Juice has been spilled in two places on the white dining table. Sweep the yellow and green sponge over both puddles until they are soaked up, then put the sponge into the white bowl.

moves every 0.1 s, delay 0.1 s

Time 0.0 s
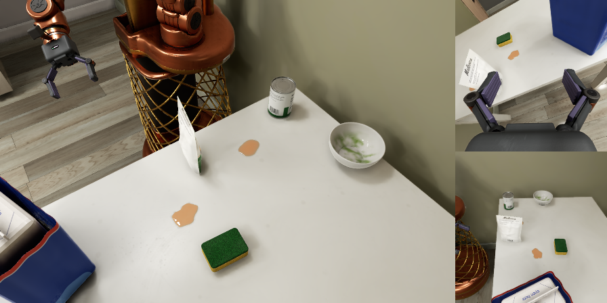C551 R401642413540545420409527470096e383585516

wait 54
R503499495500502500500
R507497489499504501500
R514495480499508503500
R518493471499511504500
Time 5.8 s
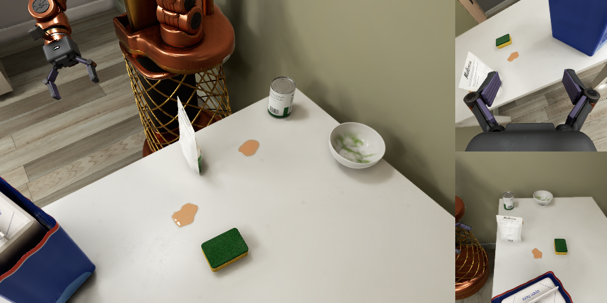C551 R402641411538545419408527472096e384584515

R524492465499513503500
R527494462500513503500
R532497461502514503500
R534500460502515502500
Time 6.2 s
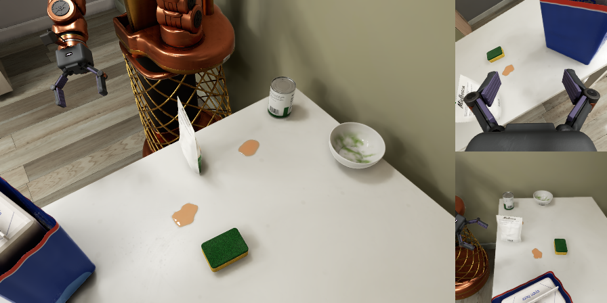C551 R412638397522546414403522487096e394581504

R536503462503515501500
R536507463504515501500
R538510465505515501500
R538512466505514500500e567492454
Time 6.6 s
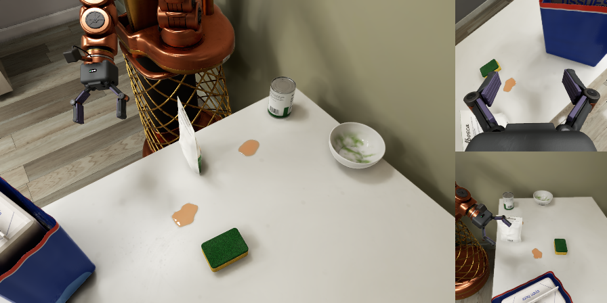C551 R427639380503551414403521508096e414575485

R540513468504513499500e564500458
R540517470505512499500e558508460
R541518471505512499500
R543522474505511498500
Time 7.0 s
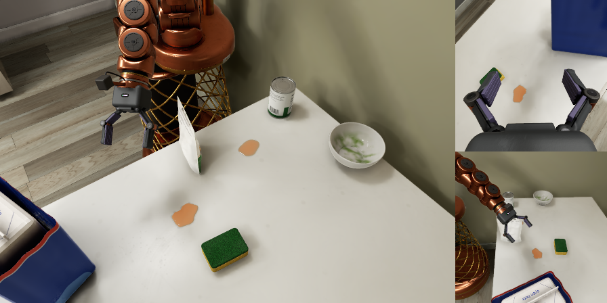C551 R443645366488558419406520528096e442574466

R542523474504510499500
R541525476504510499500
R542527478504509499500
R541528480503508500500
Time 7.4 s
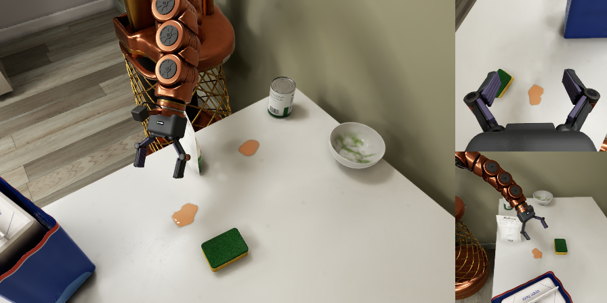C551 R458654357480564426411520541096e461584452

R541528480503508501500
R540531481503507501500
R539532483502506501500
R537531484502506502500e549539481
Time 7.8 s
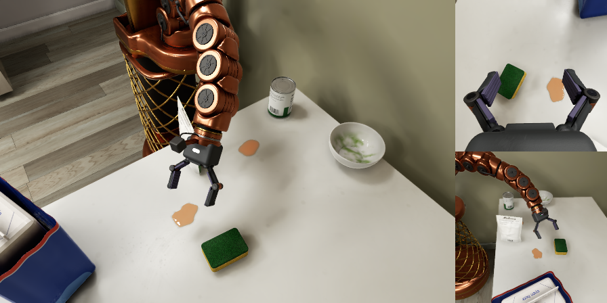C551 R478667347471569434417517554096e483598442

R535529485501506502500e544539482
R531528487501505502500
R524519491501503501500
R514513495501502501500
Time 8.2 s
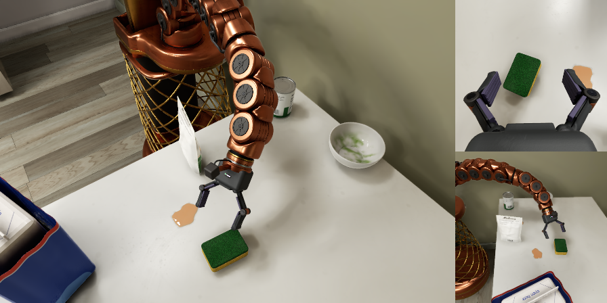C551 R491678342464570438422514561096e502615435

R507505498
R503503499
hold
hold
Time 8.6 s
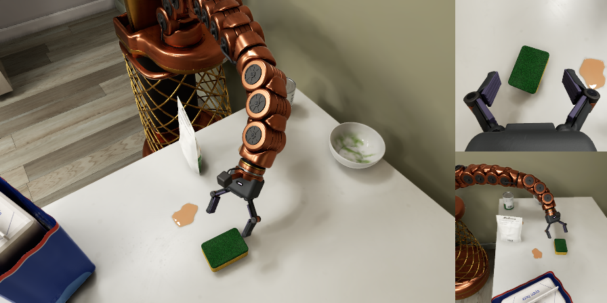C551 R497683340462570440423512563096e506621433

hold
hold
hold
hold
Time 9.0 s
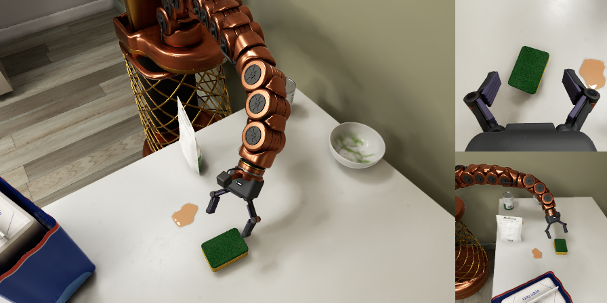C551 R497683340462570440423512563096e506621433

hold
hold
hold
hold
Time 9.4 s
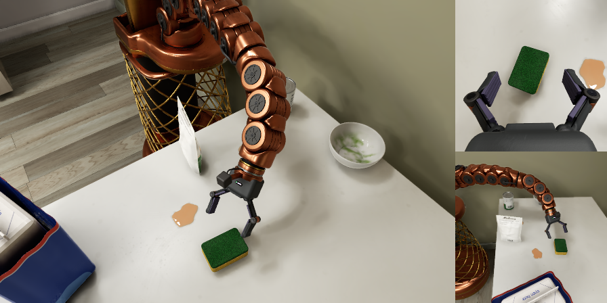C551 R497683340462570440423512563096e506621433

hold
hold
hold
hold
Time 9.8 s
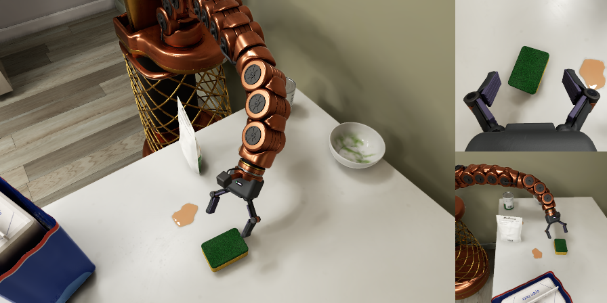C551 R497683340462570440423512563096e506621433

hold
hold
hold
hold
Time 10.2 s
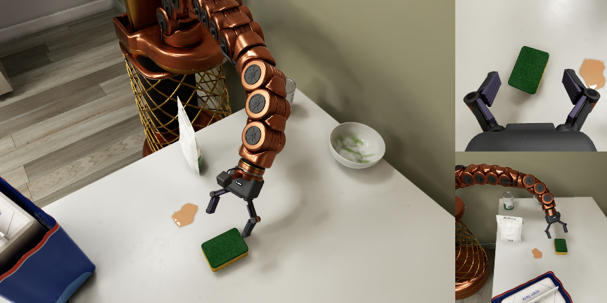C551 R497683340462570440423512563096e506621433

hold
hold
hold
hold
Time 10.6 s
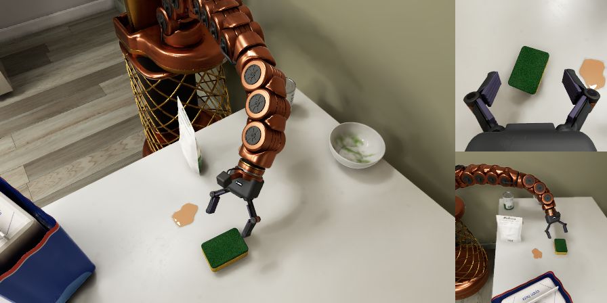C551 R497683340462570440423512563096e506621433

hold
hold
hold
hold
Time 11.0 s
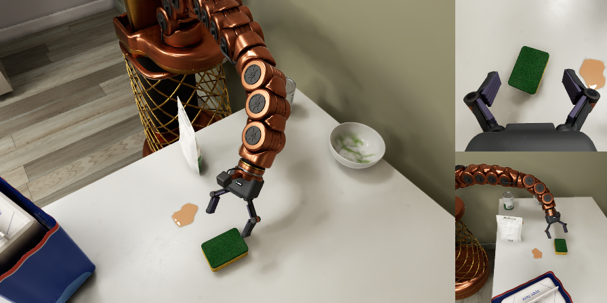C551 R497683340462570440423512563096e506621433

hold
hold
R500505497500501500500
R499511492499502500500
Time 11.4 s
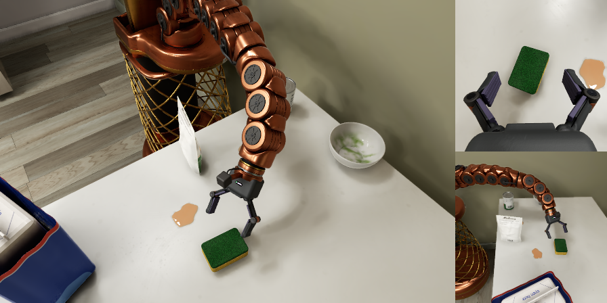C551 R497683340462570440423512563096e506621433

R498521485498503500500
R498526481498504500500e499544484
R499530485
R498527491499501500500
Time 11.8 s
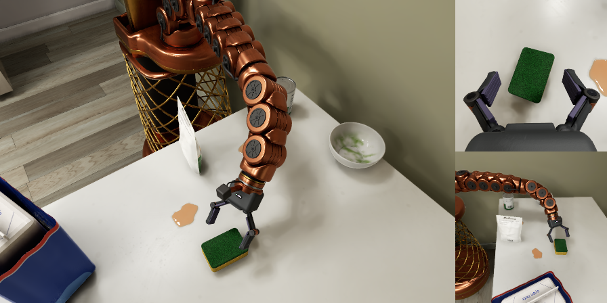C551 R496690334459569441426513566096e507634429

R499519493
R496517496
R496508501500501500500
R495501506502502500494
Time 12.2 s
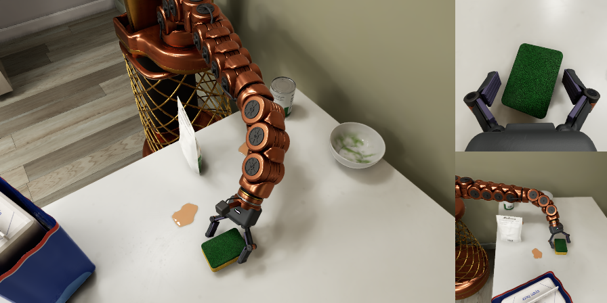C551 R495700331458569441427513567096e506647426

R490499510505504501500
R485500514506507502490
R483500516507508502500
R484499515507507502497
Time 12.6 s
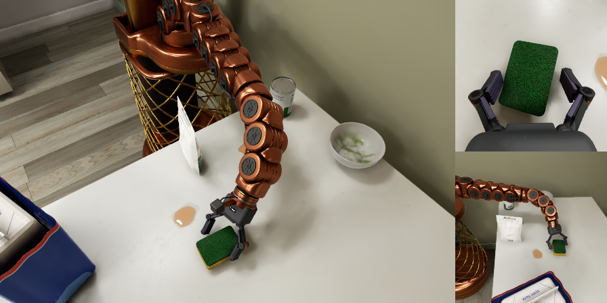C551 R492701334455571446430510571090e506645426

R486499512506506502500
R491500509504504502500
R495501506503502501500
hold
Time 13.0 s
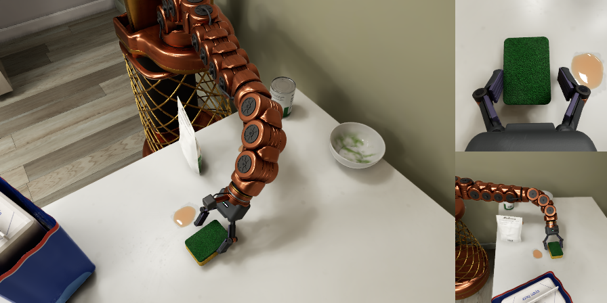C551 R486700340449574456436502577084e505645425

hold
hold
hold
hold
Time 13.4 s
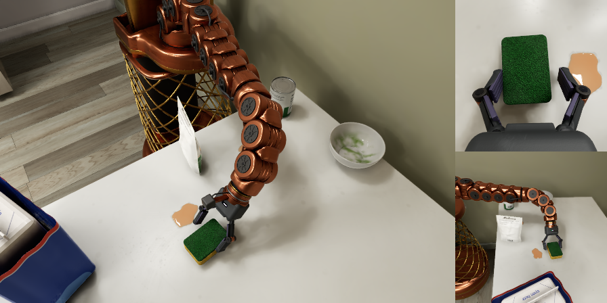C551 R485700341448575458437500578084e505646425

hold
hold
hold
hold
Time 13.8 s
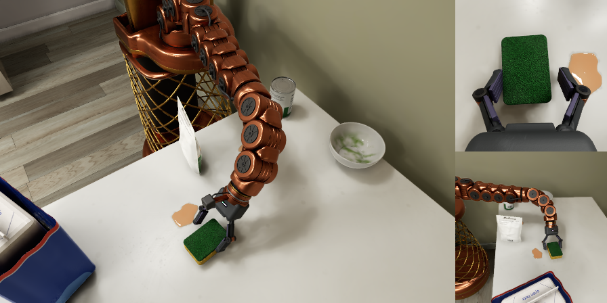C551 R485700341448575458437500578084e505646425

hold
hold
hold
hold
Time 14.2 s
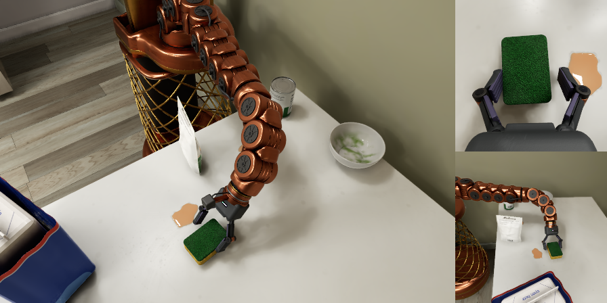C551 R485700341448575458437500578084e505646425

hold
hold
hold
hold
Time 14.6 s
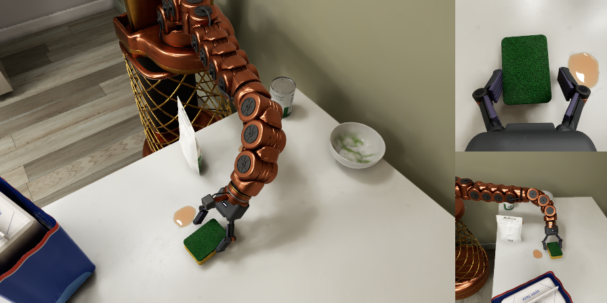C551 R485701341448575458437500578084e505646425

hold
hold
hold
hold
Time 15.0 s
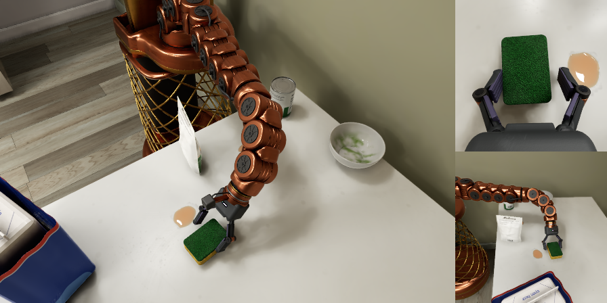C551 R485700341448575458437500578084e505646425

hold
hold
hold
hold
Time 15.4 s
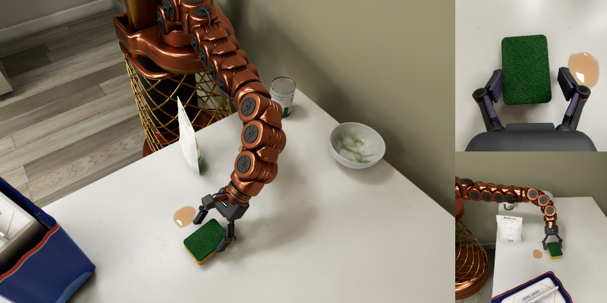C551 R485700341448575458437500578084e505646425

hold
hold
hold
hold
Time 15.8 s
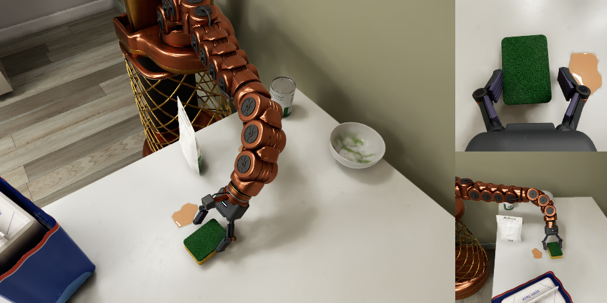C551 R485700341448575458437500578084e505646425

hold
hold
hold
hold
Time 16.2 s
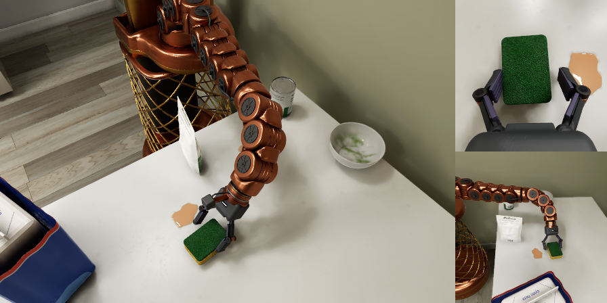C551 R485700341448575458437500578084e505646425

hold
hold
hold
hold
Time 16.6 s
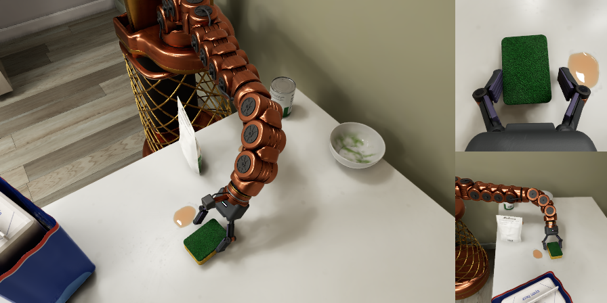C551 R485700341448575458437500578084e505646425

hold
hold
hold
hold
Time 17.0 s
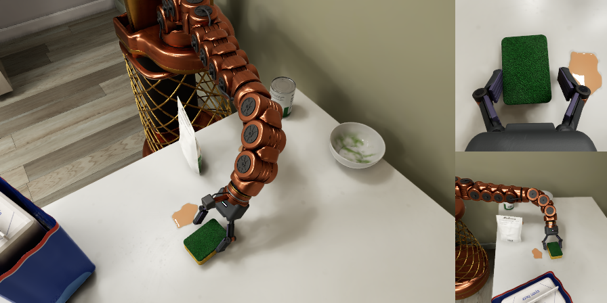C551 R485700341448575458437500578084e505646425

hold
hold
hold
hold
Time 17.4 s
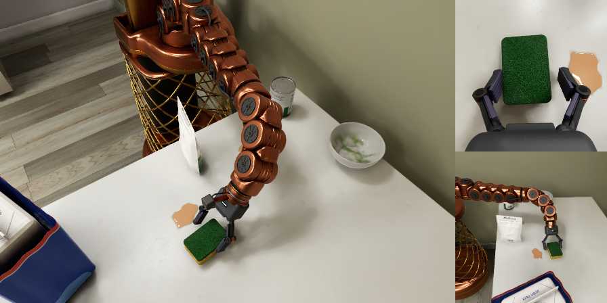C551 R485700341448575458437500578084e505646425

hold
hold
hold
hold
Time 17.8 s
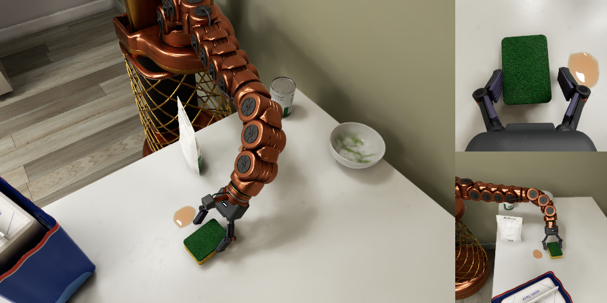C551 R485700341448575458437500578084e505646425

hold
R498499497500498500503
R496499495500495500500
R495500496500494500500
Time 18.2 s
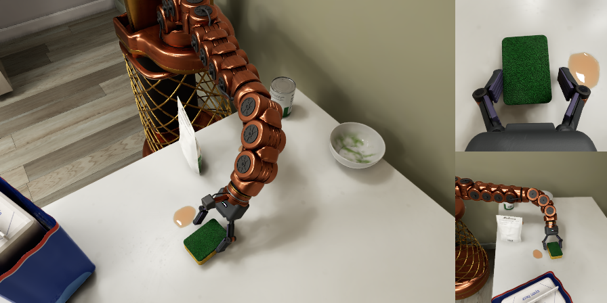C551 R485700341449574457436500577085e504646425

R496499497500494500500
hold
R500500500500498500500
hold
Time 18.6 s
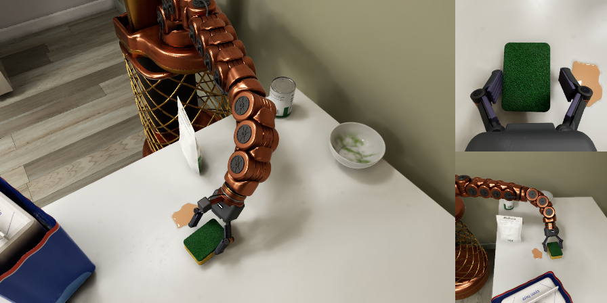C551 R483700339451574454431500572087e502640425

R500499500500500500466
hold
hold
hold
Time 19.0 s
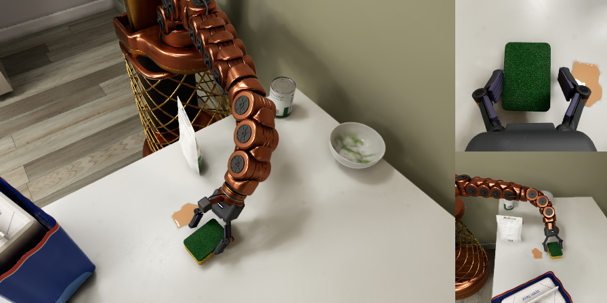C551 R483700339452574454430500572081e502639425

hold
hold
hold
hold
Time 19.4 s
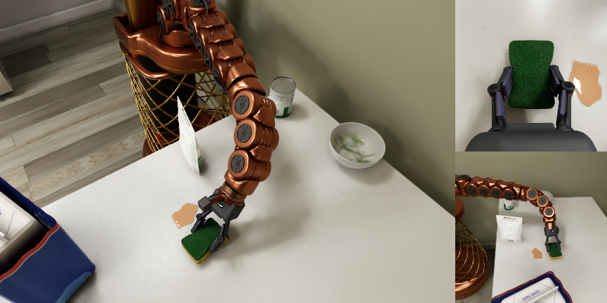C551 R483700339452574454430500572057e502639425

hold
R500502500500500500497
hold
hold
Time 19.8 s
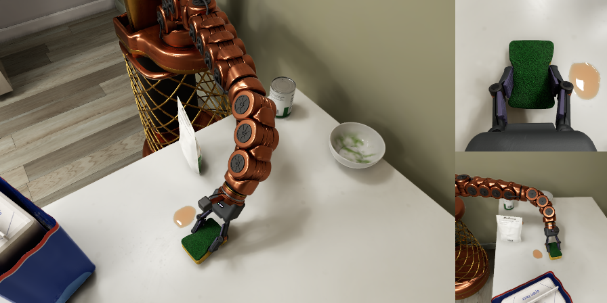C551 R483700339452574453430500572054e502639425

hold
hold
hold
hold
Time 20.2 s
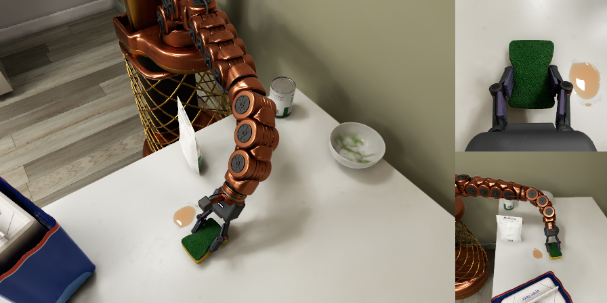C551 R483700339452574453430500572054e502639425

hold
hold
hold
hold
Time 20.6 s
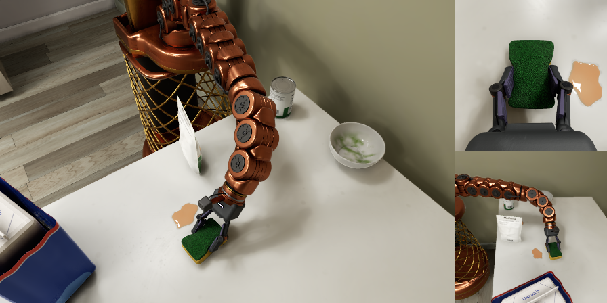C551 R483700339452574453430500572054e502639425

hold
hold
hold
hold
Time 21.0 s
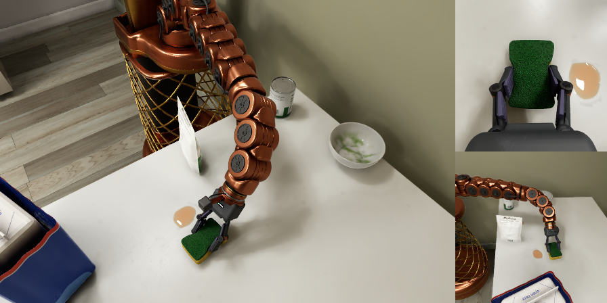C551 R483700339452574453430500572054e502639425

hold
hold
hold
hold
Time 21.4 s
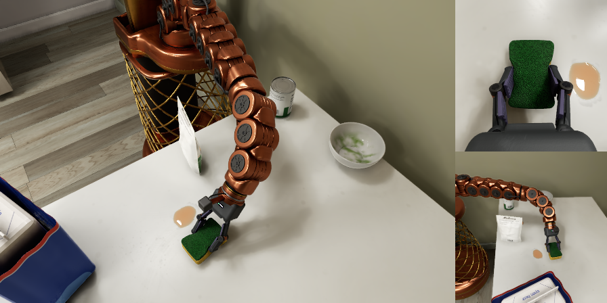C551 R483700339452574453430500572054e502639425

hold
hold
hold
hold
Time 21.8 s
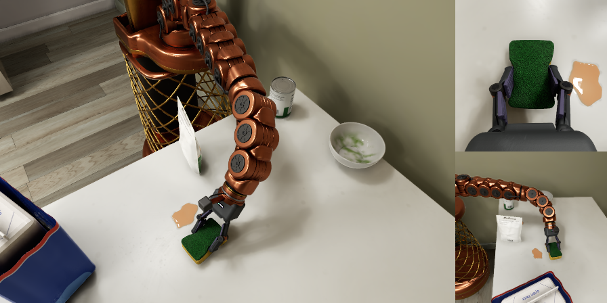C551 R483700339452574453430500572054e502639425

hold
hold
hold
hold
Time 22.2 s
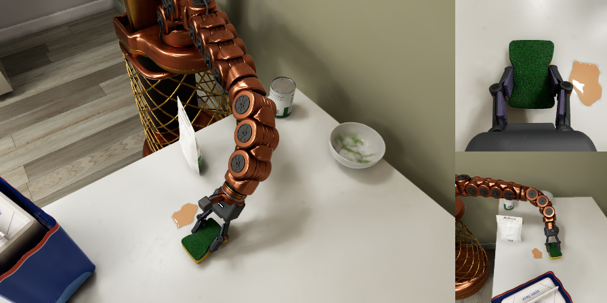C551 R483700339452574453430500572054e502639425

hold
hold
hold
hold
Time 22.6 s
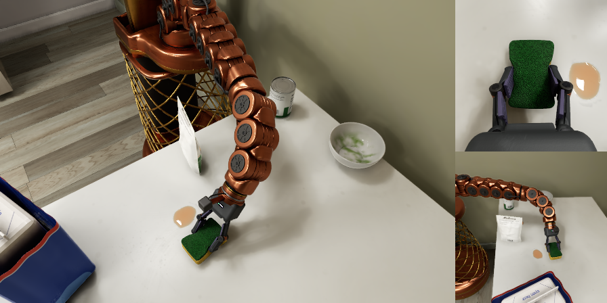C551 R483700339452574453430500572054e502639425

R495502504500503500500
R490502510500506500500
R483502518500510500500
R477502524500513500500
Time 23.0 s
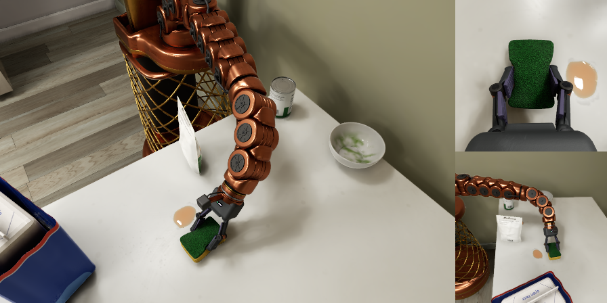C551 R482700340451574454432500574054e502638426

R477502527501512500500
R477502529501510500500
R478501530501510500500
R481501529501509500500
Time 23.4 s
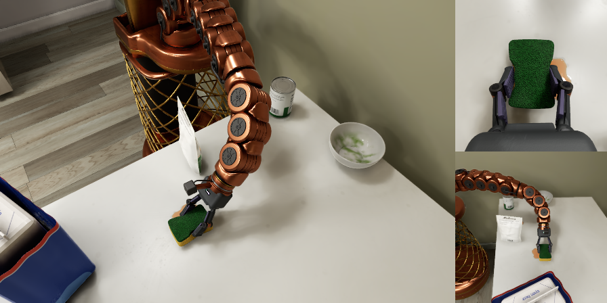C551 R473700352444574463446501584054e500629429

R490501524501507500500
R500501519501505500500
R515502514
R527500512
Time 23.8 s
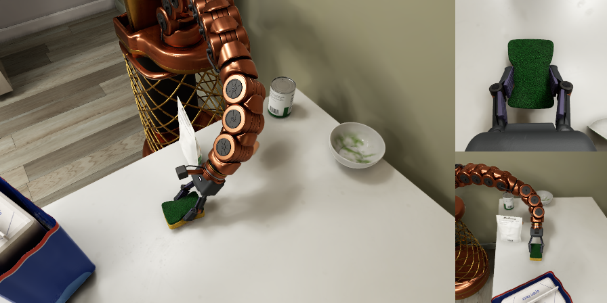C551 R468700362441574469454501589054e498623433

R537496511
R540491513501501500500
R541491517501503500500
R540493524500506500500
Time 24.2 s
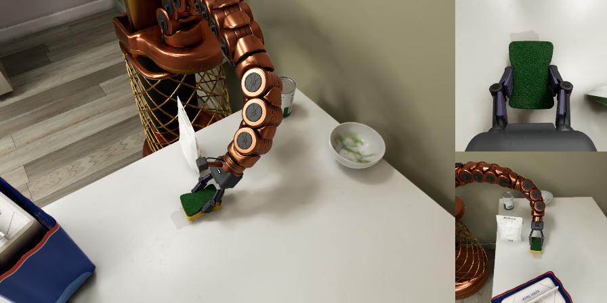C551 R482699367440574470455500589054e508622437

R534497535500507500500
R527499543500507500500
R519499550501508501500
R514499553501508500500
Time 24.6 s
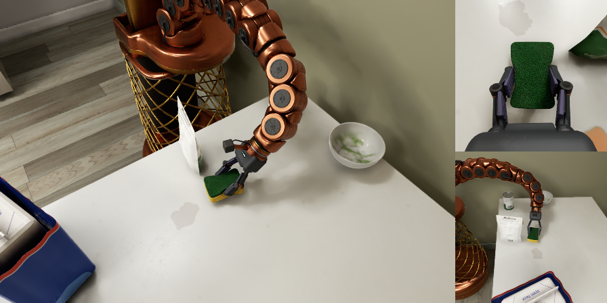C551 R497697381438574474463501593053e518619445

R510500555501508500500
R508499555501508500500
R508500555501508500500
R507499554501507500500
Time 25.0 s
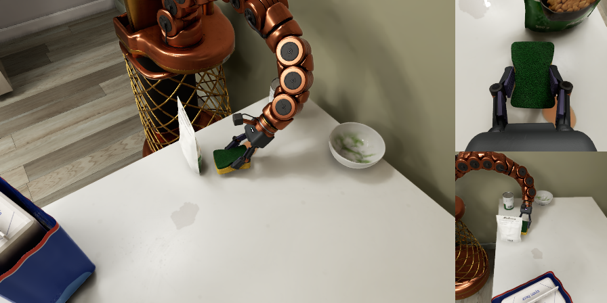C551 R502697404436574481473501596053e521610455

R506501548502507500500
R506502537501506500500
R509506519501504500500
R512510503501501500500
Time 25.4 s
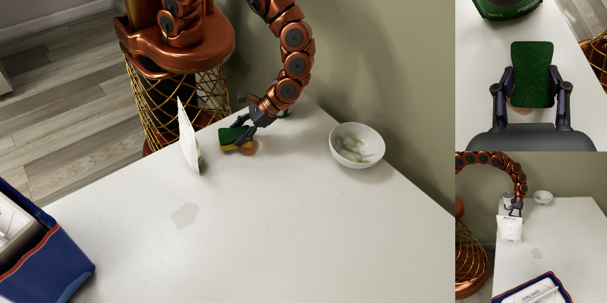C551 R504697423435574486480501598053e523605463

R514510492501496500500
R514506488501490500500
R516503485500485500500
R516502484500482499500
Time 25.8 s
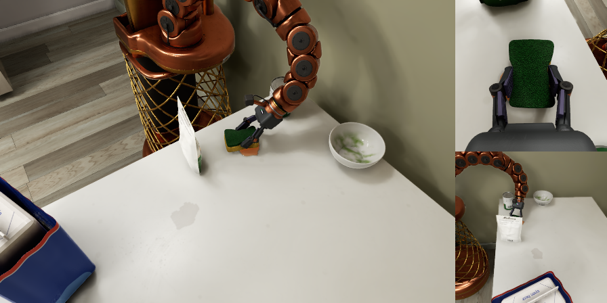C551 R510700423435574484476499597054e528609464

R516502484500481499500
R515501484500481500500
R515501484500481500500
R515501485500482499500
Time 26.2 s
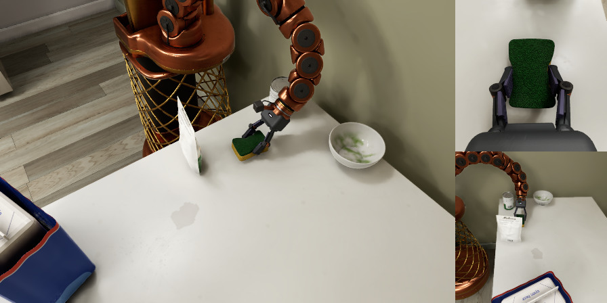C551 R516700417440574470454499589054e530608467

R517499485499483499500
R517495486499485499500e505495507
R520488487500491499500
R522482489
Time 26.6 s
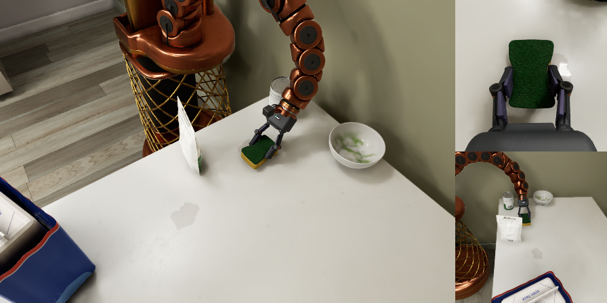C551 R523700411449574456434499575054e531607470

R520482492
R513488495
R506494498
hold
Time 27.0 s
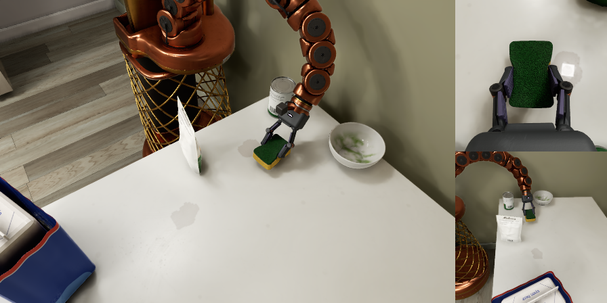C551 R532693407452574454430499572053e534605470

hold
hold
hold
hold
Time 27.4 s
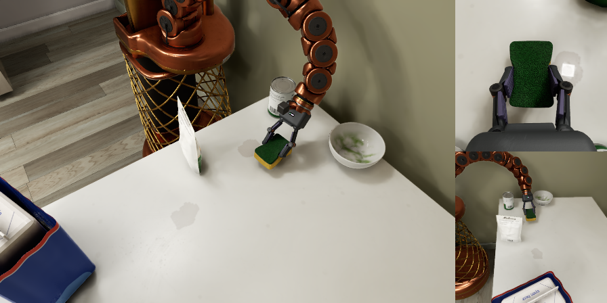C551 R532693407452574453430500571053e535605471

hold
R500500500
hold
hold
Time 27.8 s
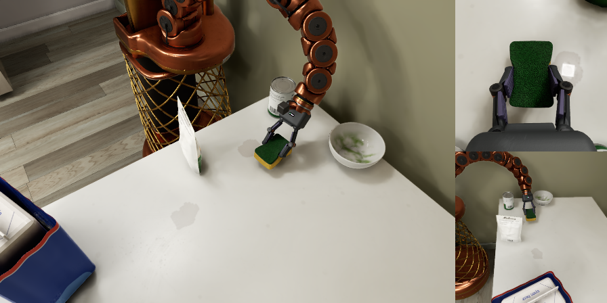C551 R532692407452574453430500571053e535605471

hold
hold
hold
hold
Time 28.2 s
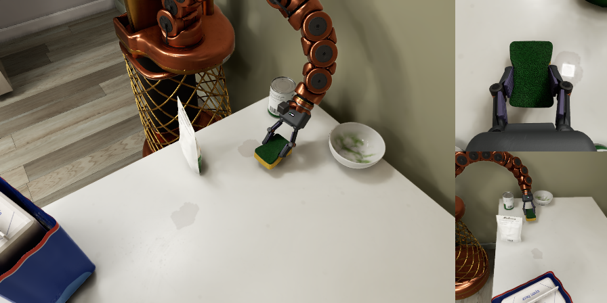C551 R532693407452574453430500571053e535605471

hold
hold
hold
hold
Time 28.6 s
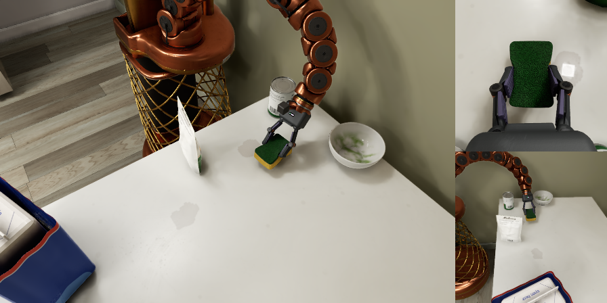C551 R532693407452574453430500571053e535605471

hold
hold
hold
hold
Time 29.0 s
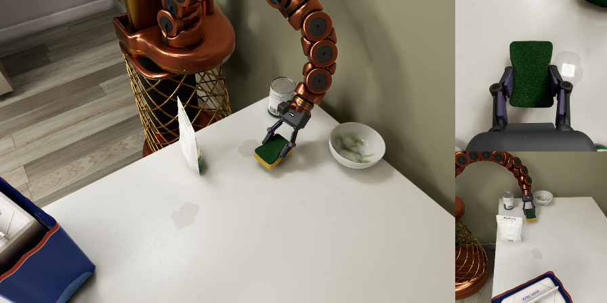C551 R532693407452574453430500571053e535605471

hold
hold
hold
hold
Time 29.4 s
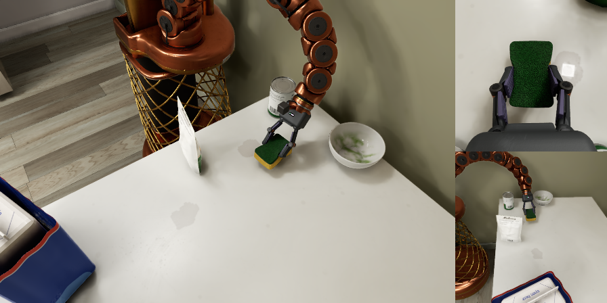C551 R532693407452574453430500571053e535605471

hold
hold
hold
hold
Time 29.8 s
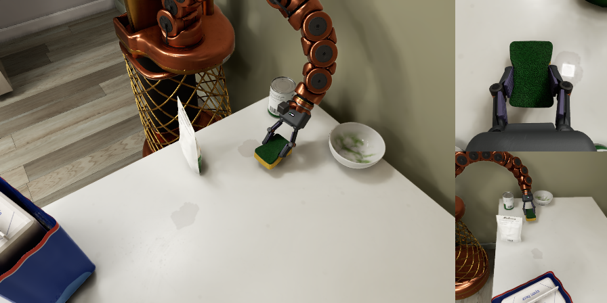C551 R532693407452574453430500571053e535605471

hold
hold
hold
hold
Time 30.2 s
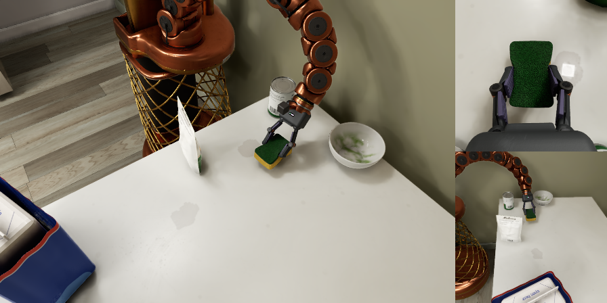C551 R532693407452574453430500571053e535605471

hold
hold
hold
hold
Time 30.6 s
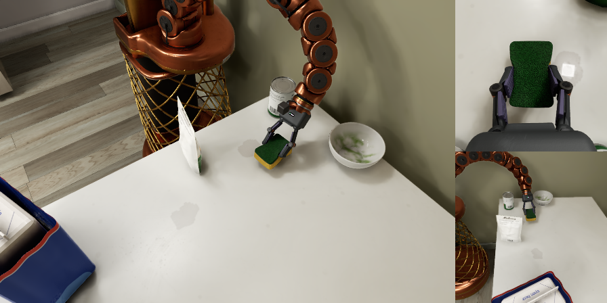C551 R532693407452574453430500571053e535605471

hold
hold
hold
hold
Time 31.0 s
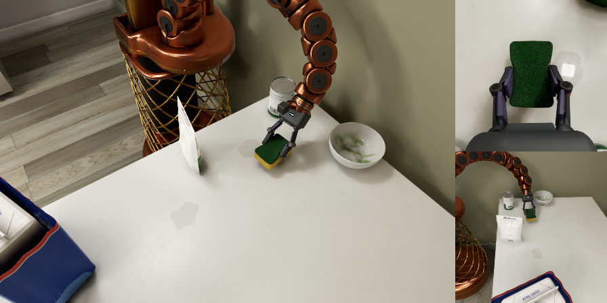C551 R532693407452574453430500571053e535605471

hold
hold
hold
hold
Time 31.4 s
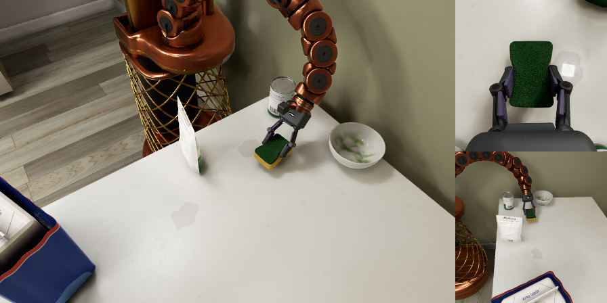C551 R532693407452574453430500571053e535605471

hold
R505496499500496500500
R510491497500492500500
R516486497500487500500
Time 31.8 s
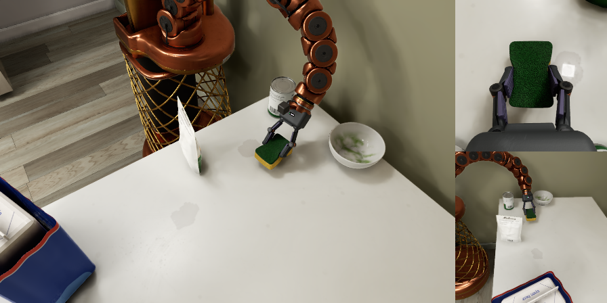C551 R532692407452574453430500571053e535605471

R520483496500483499500
R522482496500482499500
R520484497501482500500
R521486497501482500500
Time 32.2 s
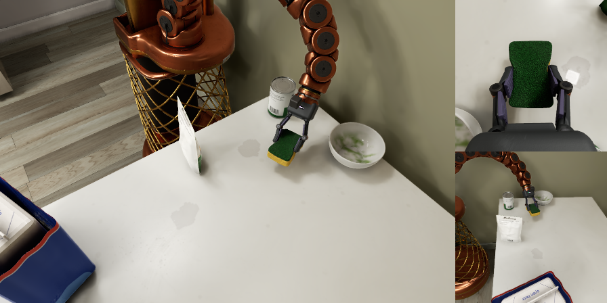C551 R541685405465574443415500552053e533599475

R521486497501482499500
R521486497500481499500
R521487498500481499500
R520489499501483500500
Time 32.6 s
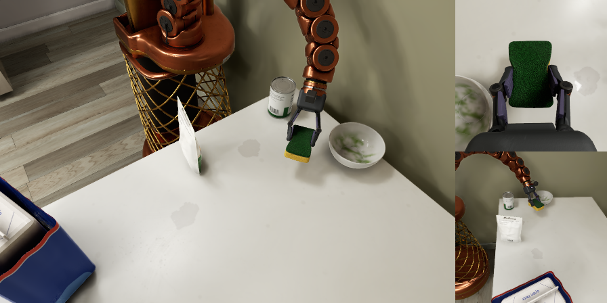C551 R550679404482575436404500527053e530593478

R521490499501484500500
R526488500501483500500
R532488501500482499500
R535491502500482499500
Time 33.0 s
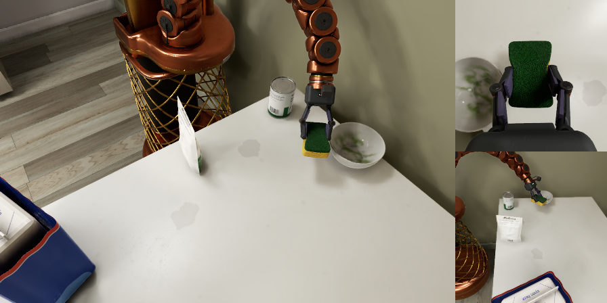C551 R558675404495576435400499506053e527590478

R534494503500482500500
R533497505500482499500
R531501506501482499500
R529503506501481500500
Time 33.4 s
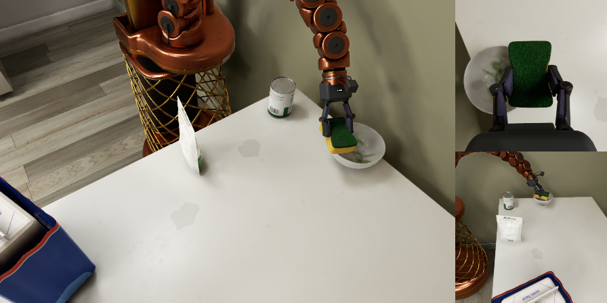C551 R574672405515576437403499476053e527590478

R528506506500482500500
R524510506500484499500
R519516505500487499500
R511526503
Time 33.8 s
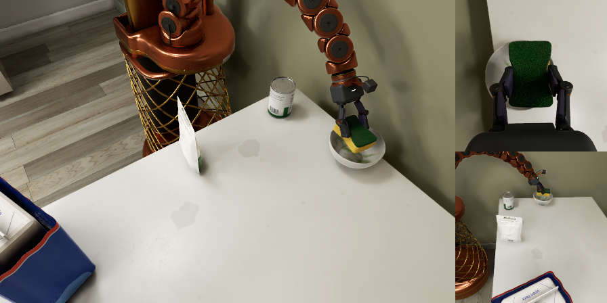C551 R586674408530576443412499453053e527593475

R507534502501497500500
R503533501501499500500
R500526500
R499520500
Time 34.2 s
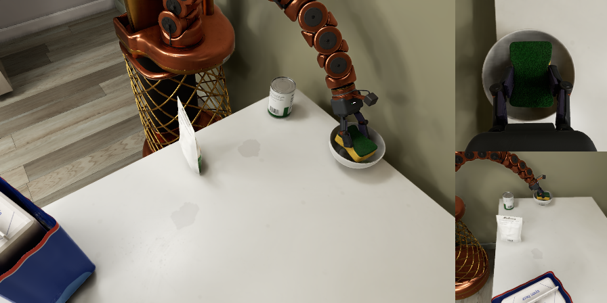C551 R590686409534577446415500447053e531602473

R499515500
R499508500
R500503500
hold
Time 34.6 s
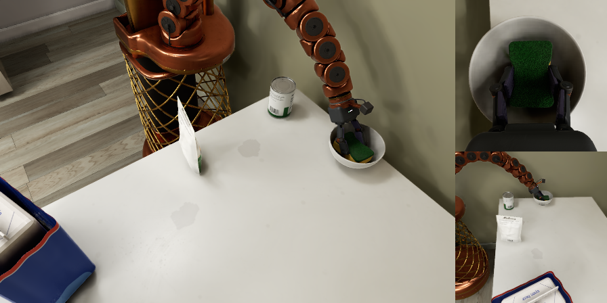C551 R590693409534577446415500447054e532606472

hold
hold
hold
hold
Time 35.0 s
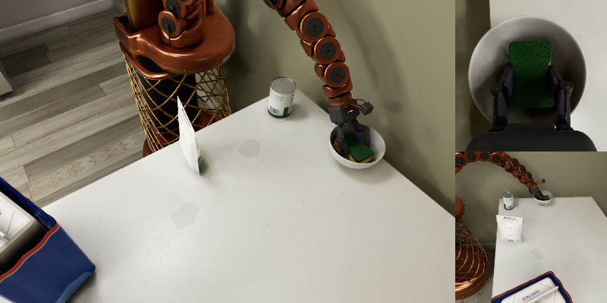C551 R590693409534577446415500447054e532606472

hold
hold
hold
hold
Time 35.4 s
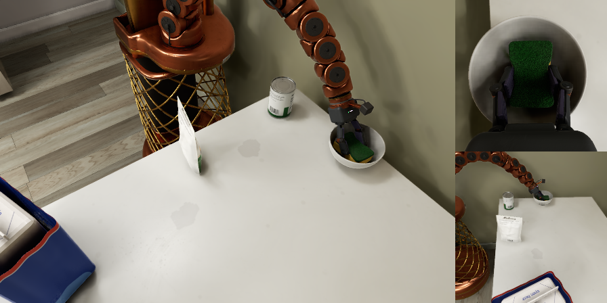C551 R590693409534577446415500447054e532606472

hold
hold
hold
hold
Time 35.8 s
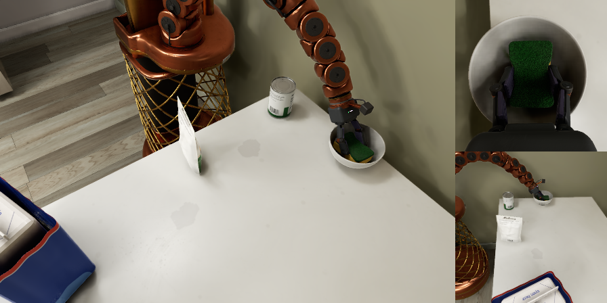C551 R590693409534577446415500447054e532606472

hold
hold
hold
hold
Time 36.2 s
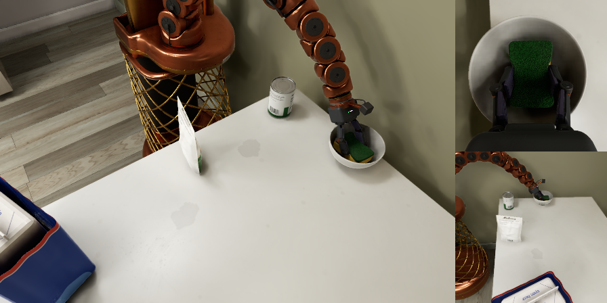C551 R590693409534577446415500447054e532606472

hold
hold
hold
hold
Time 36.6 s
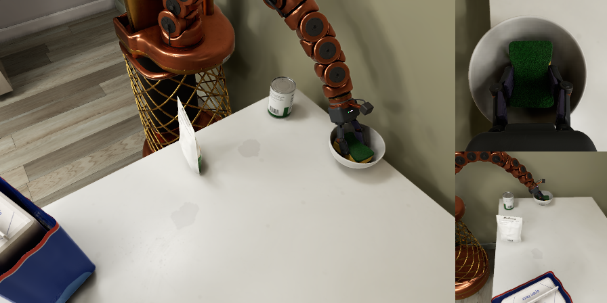C551 R590693409534577446415500447054e532606472

hold
hold
hold
hold
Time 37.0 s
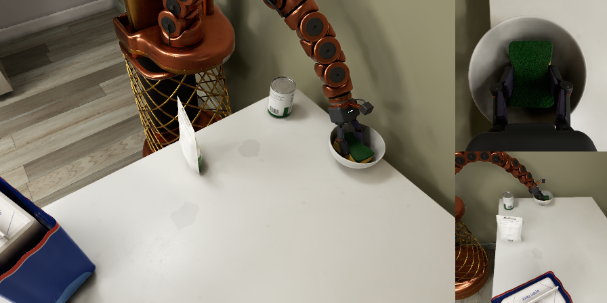C551 R590693409534577446415500447054e532606472

hold
hold
R499500500500500500529
hold
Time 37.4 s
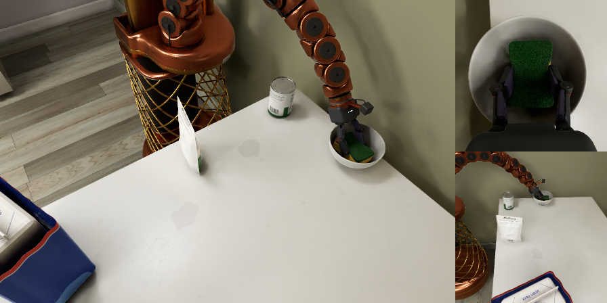C551 R590693409534577446415500447054e532606472

R500500500
hold
hold
hold
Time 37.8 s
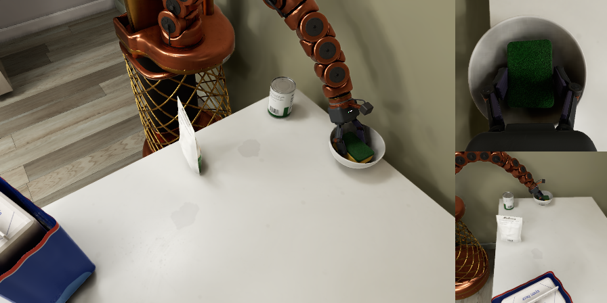C551 R590693409534577446415500447074e532606472

hold
hold
R499498500
R499494502
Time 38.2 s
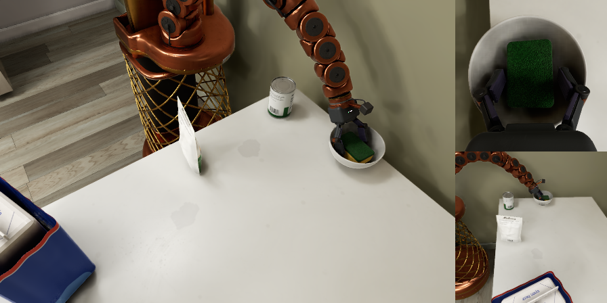C551 R590693409534577446415500447083e532606472

R498486504500500500506
R496478506
R493471510500500500513
R491465514e488469514
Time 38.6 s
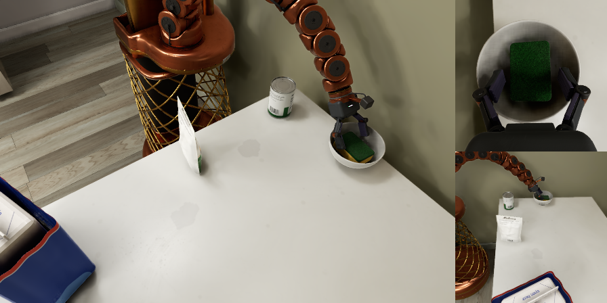C551 R589689410534577446415500447084e530601473

R490463516
R489468516
R492474514
R494483510
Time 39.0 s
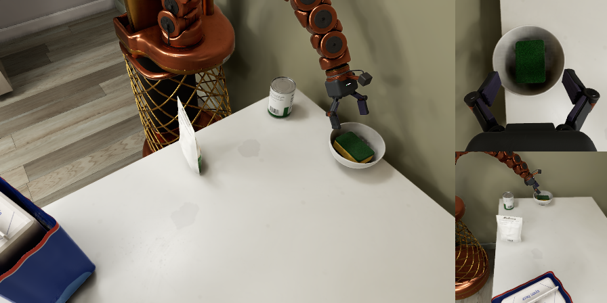C551 R585673417534576445415500447096e524588480

R497491506
hold
hold
hold
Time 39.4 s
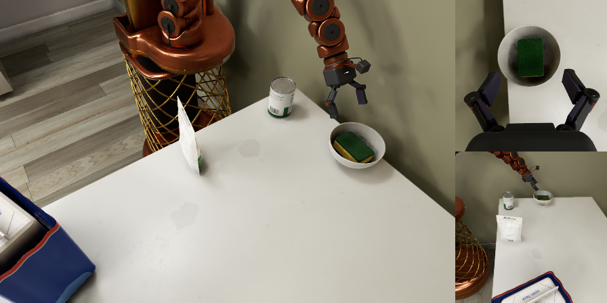C551 R583668420534577446415500447096e521584482

hold
hold
hold
hold
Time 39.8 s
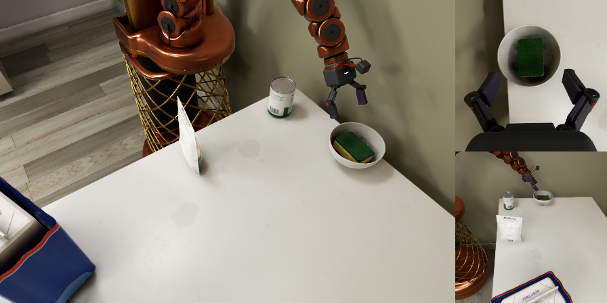C551 R583668420534577446415500447096e521584482

hold
hold
hold
hold
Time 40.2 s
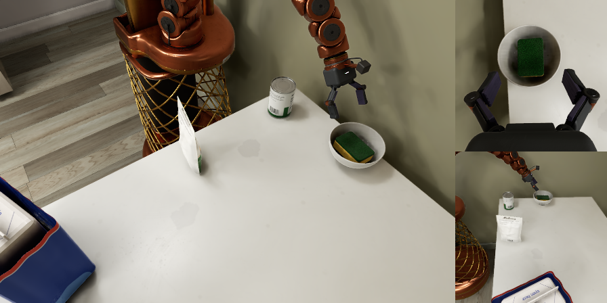C551 R583668420534577446415500447096e521584482

hold
hold
hold
hold
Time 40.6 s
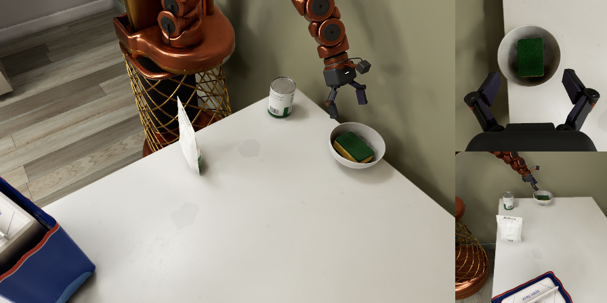C551 R583668420534577446415500447096e521584482

hold
hold
hold
hold
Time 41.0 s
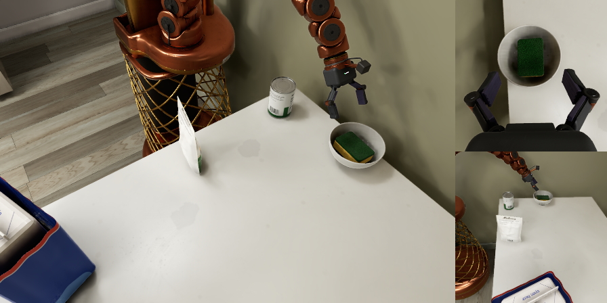C551 R583668420534577446415500447096e521584482

done
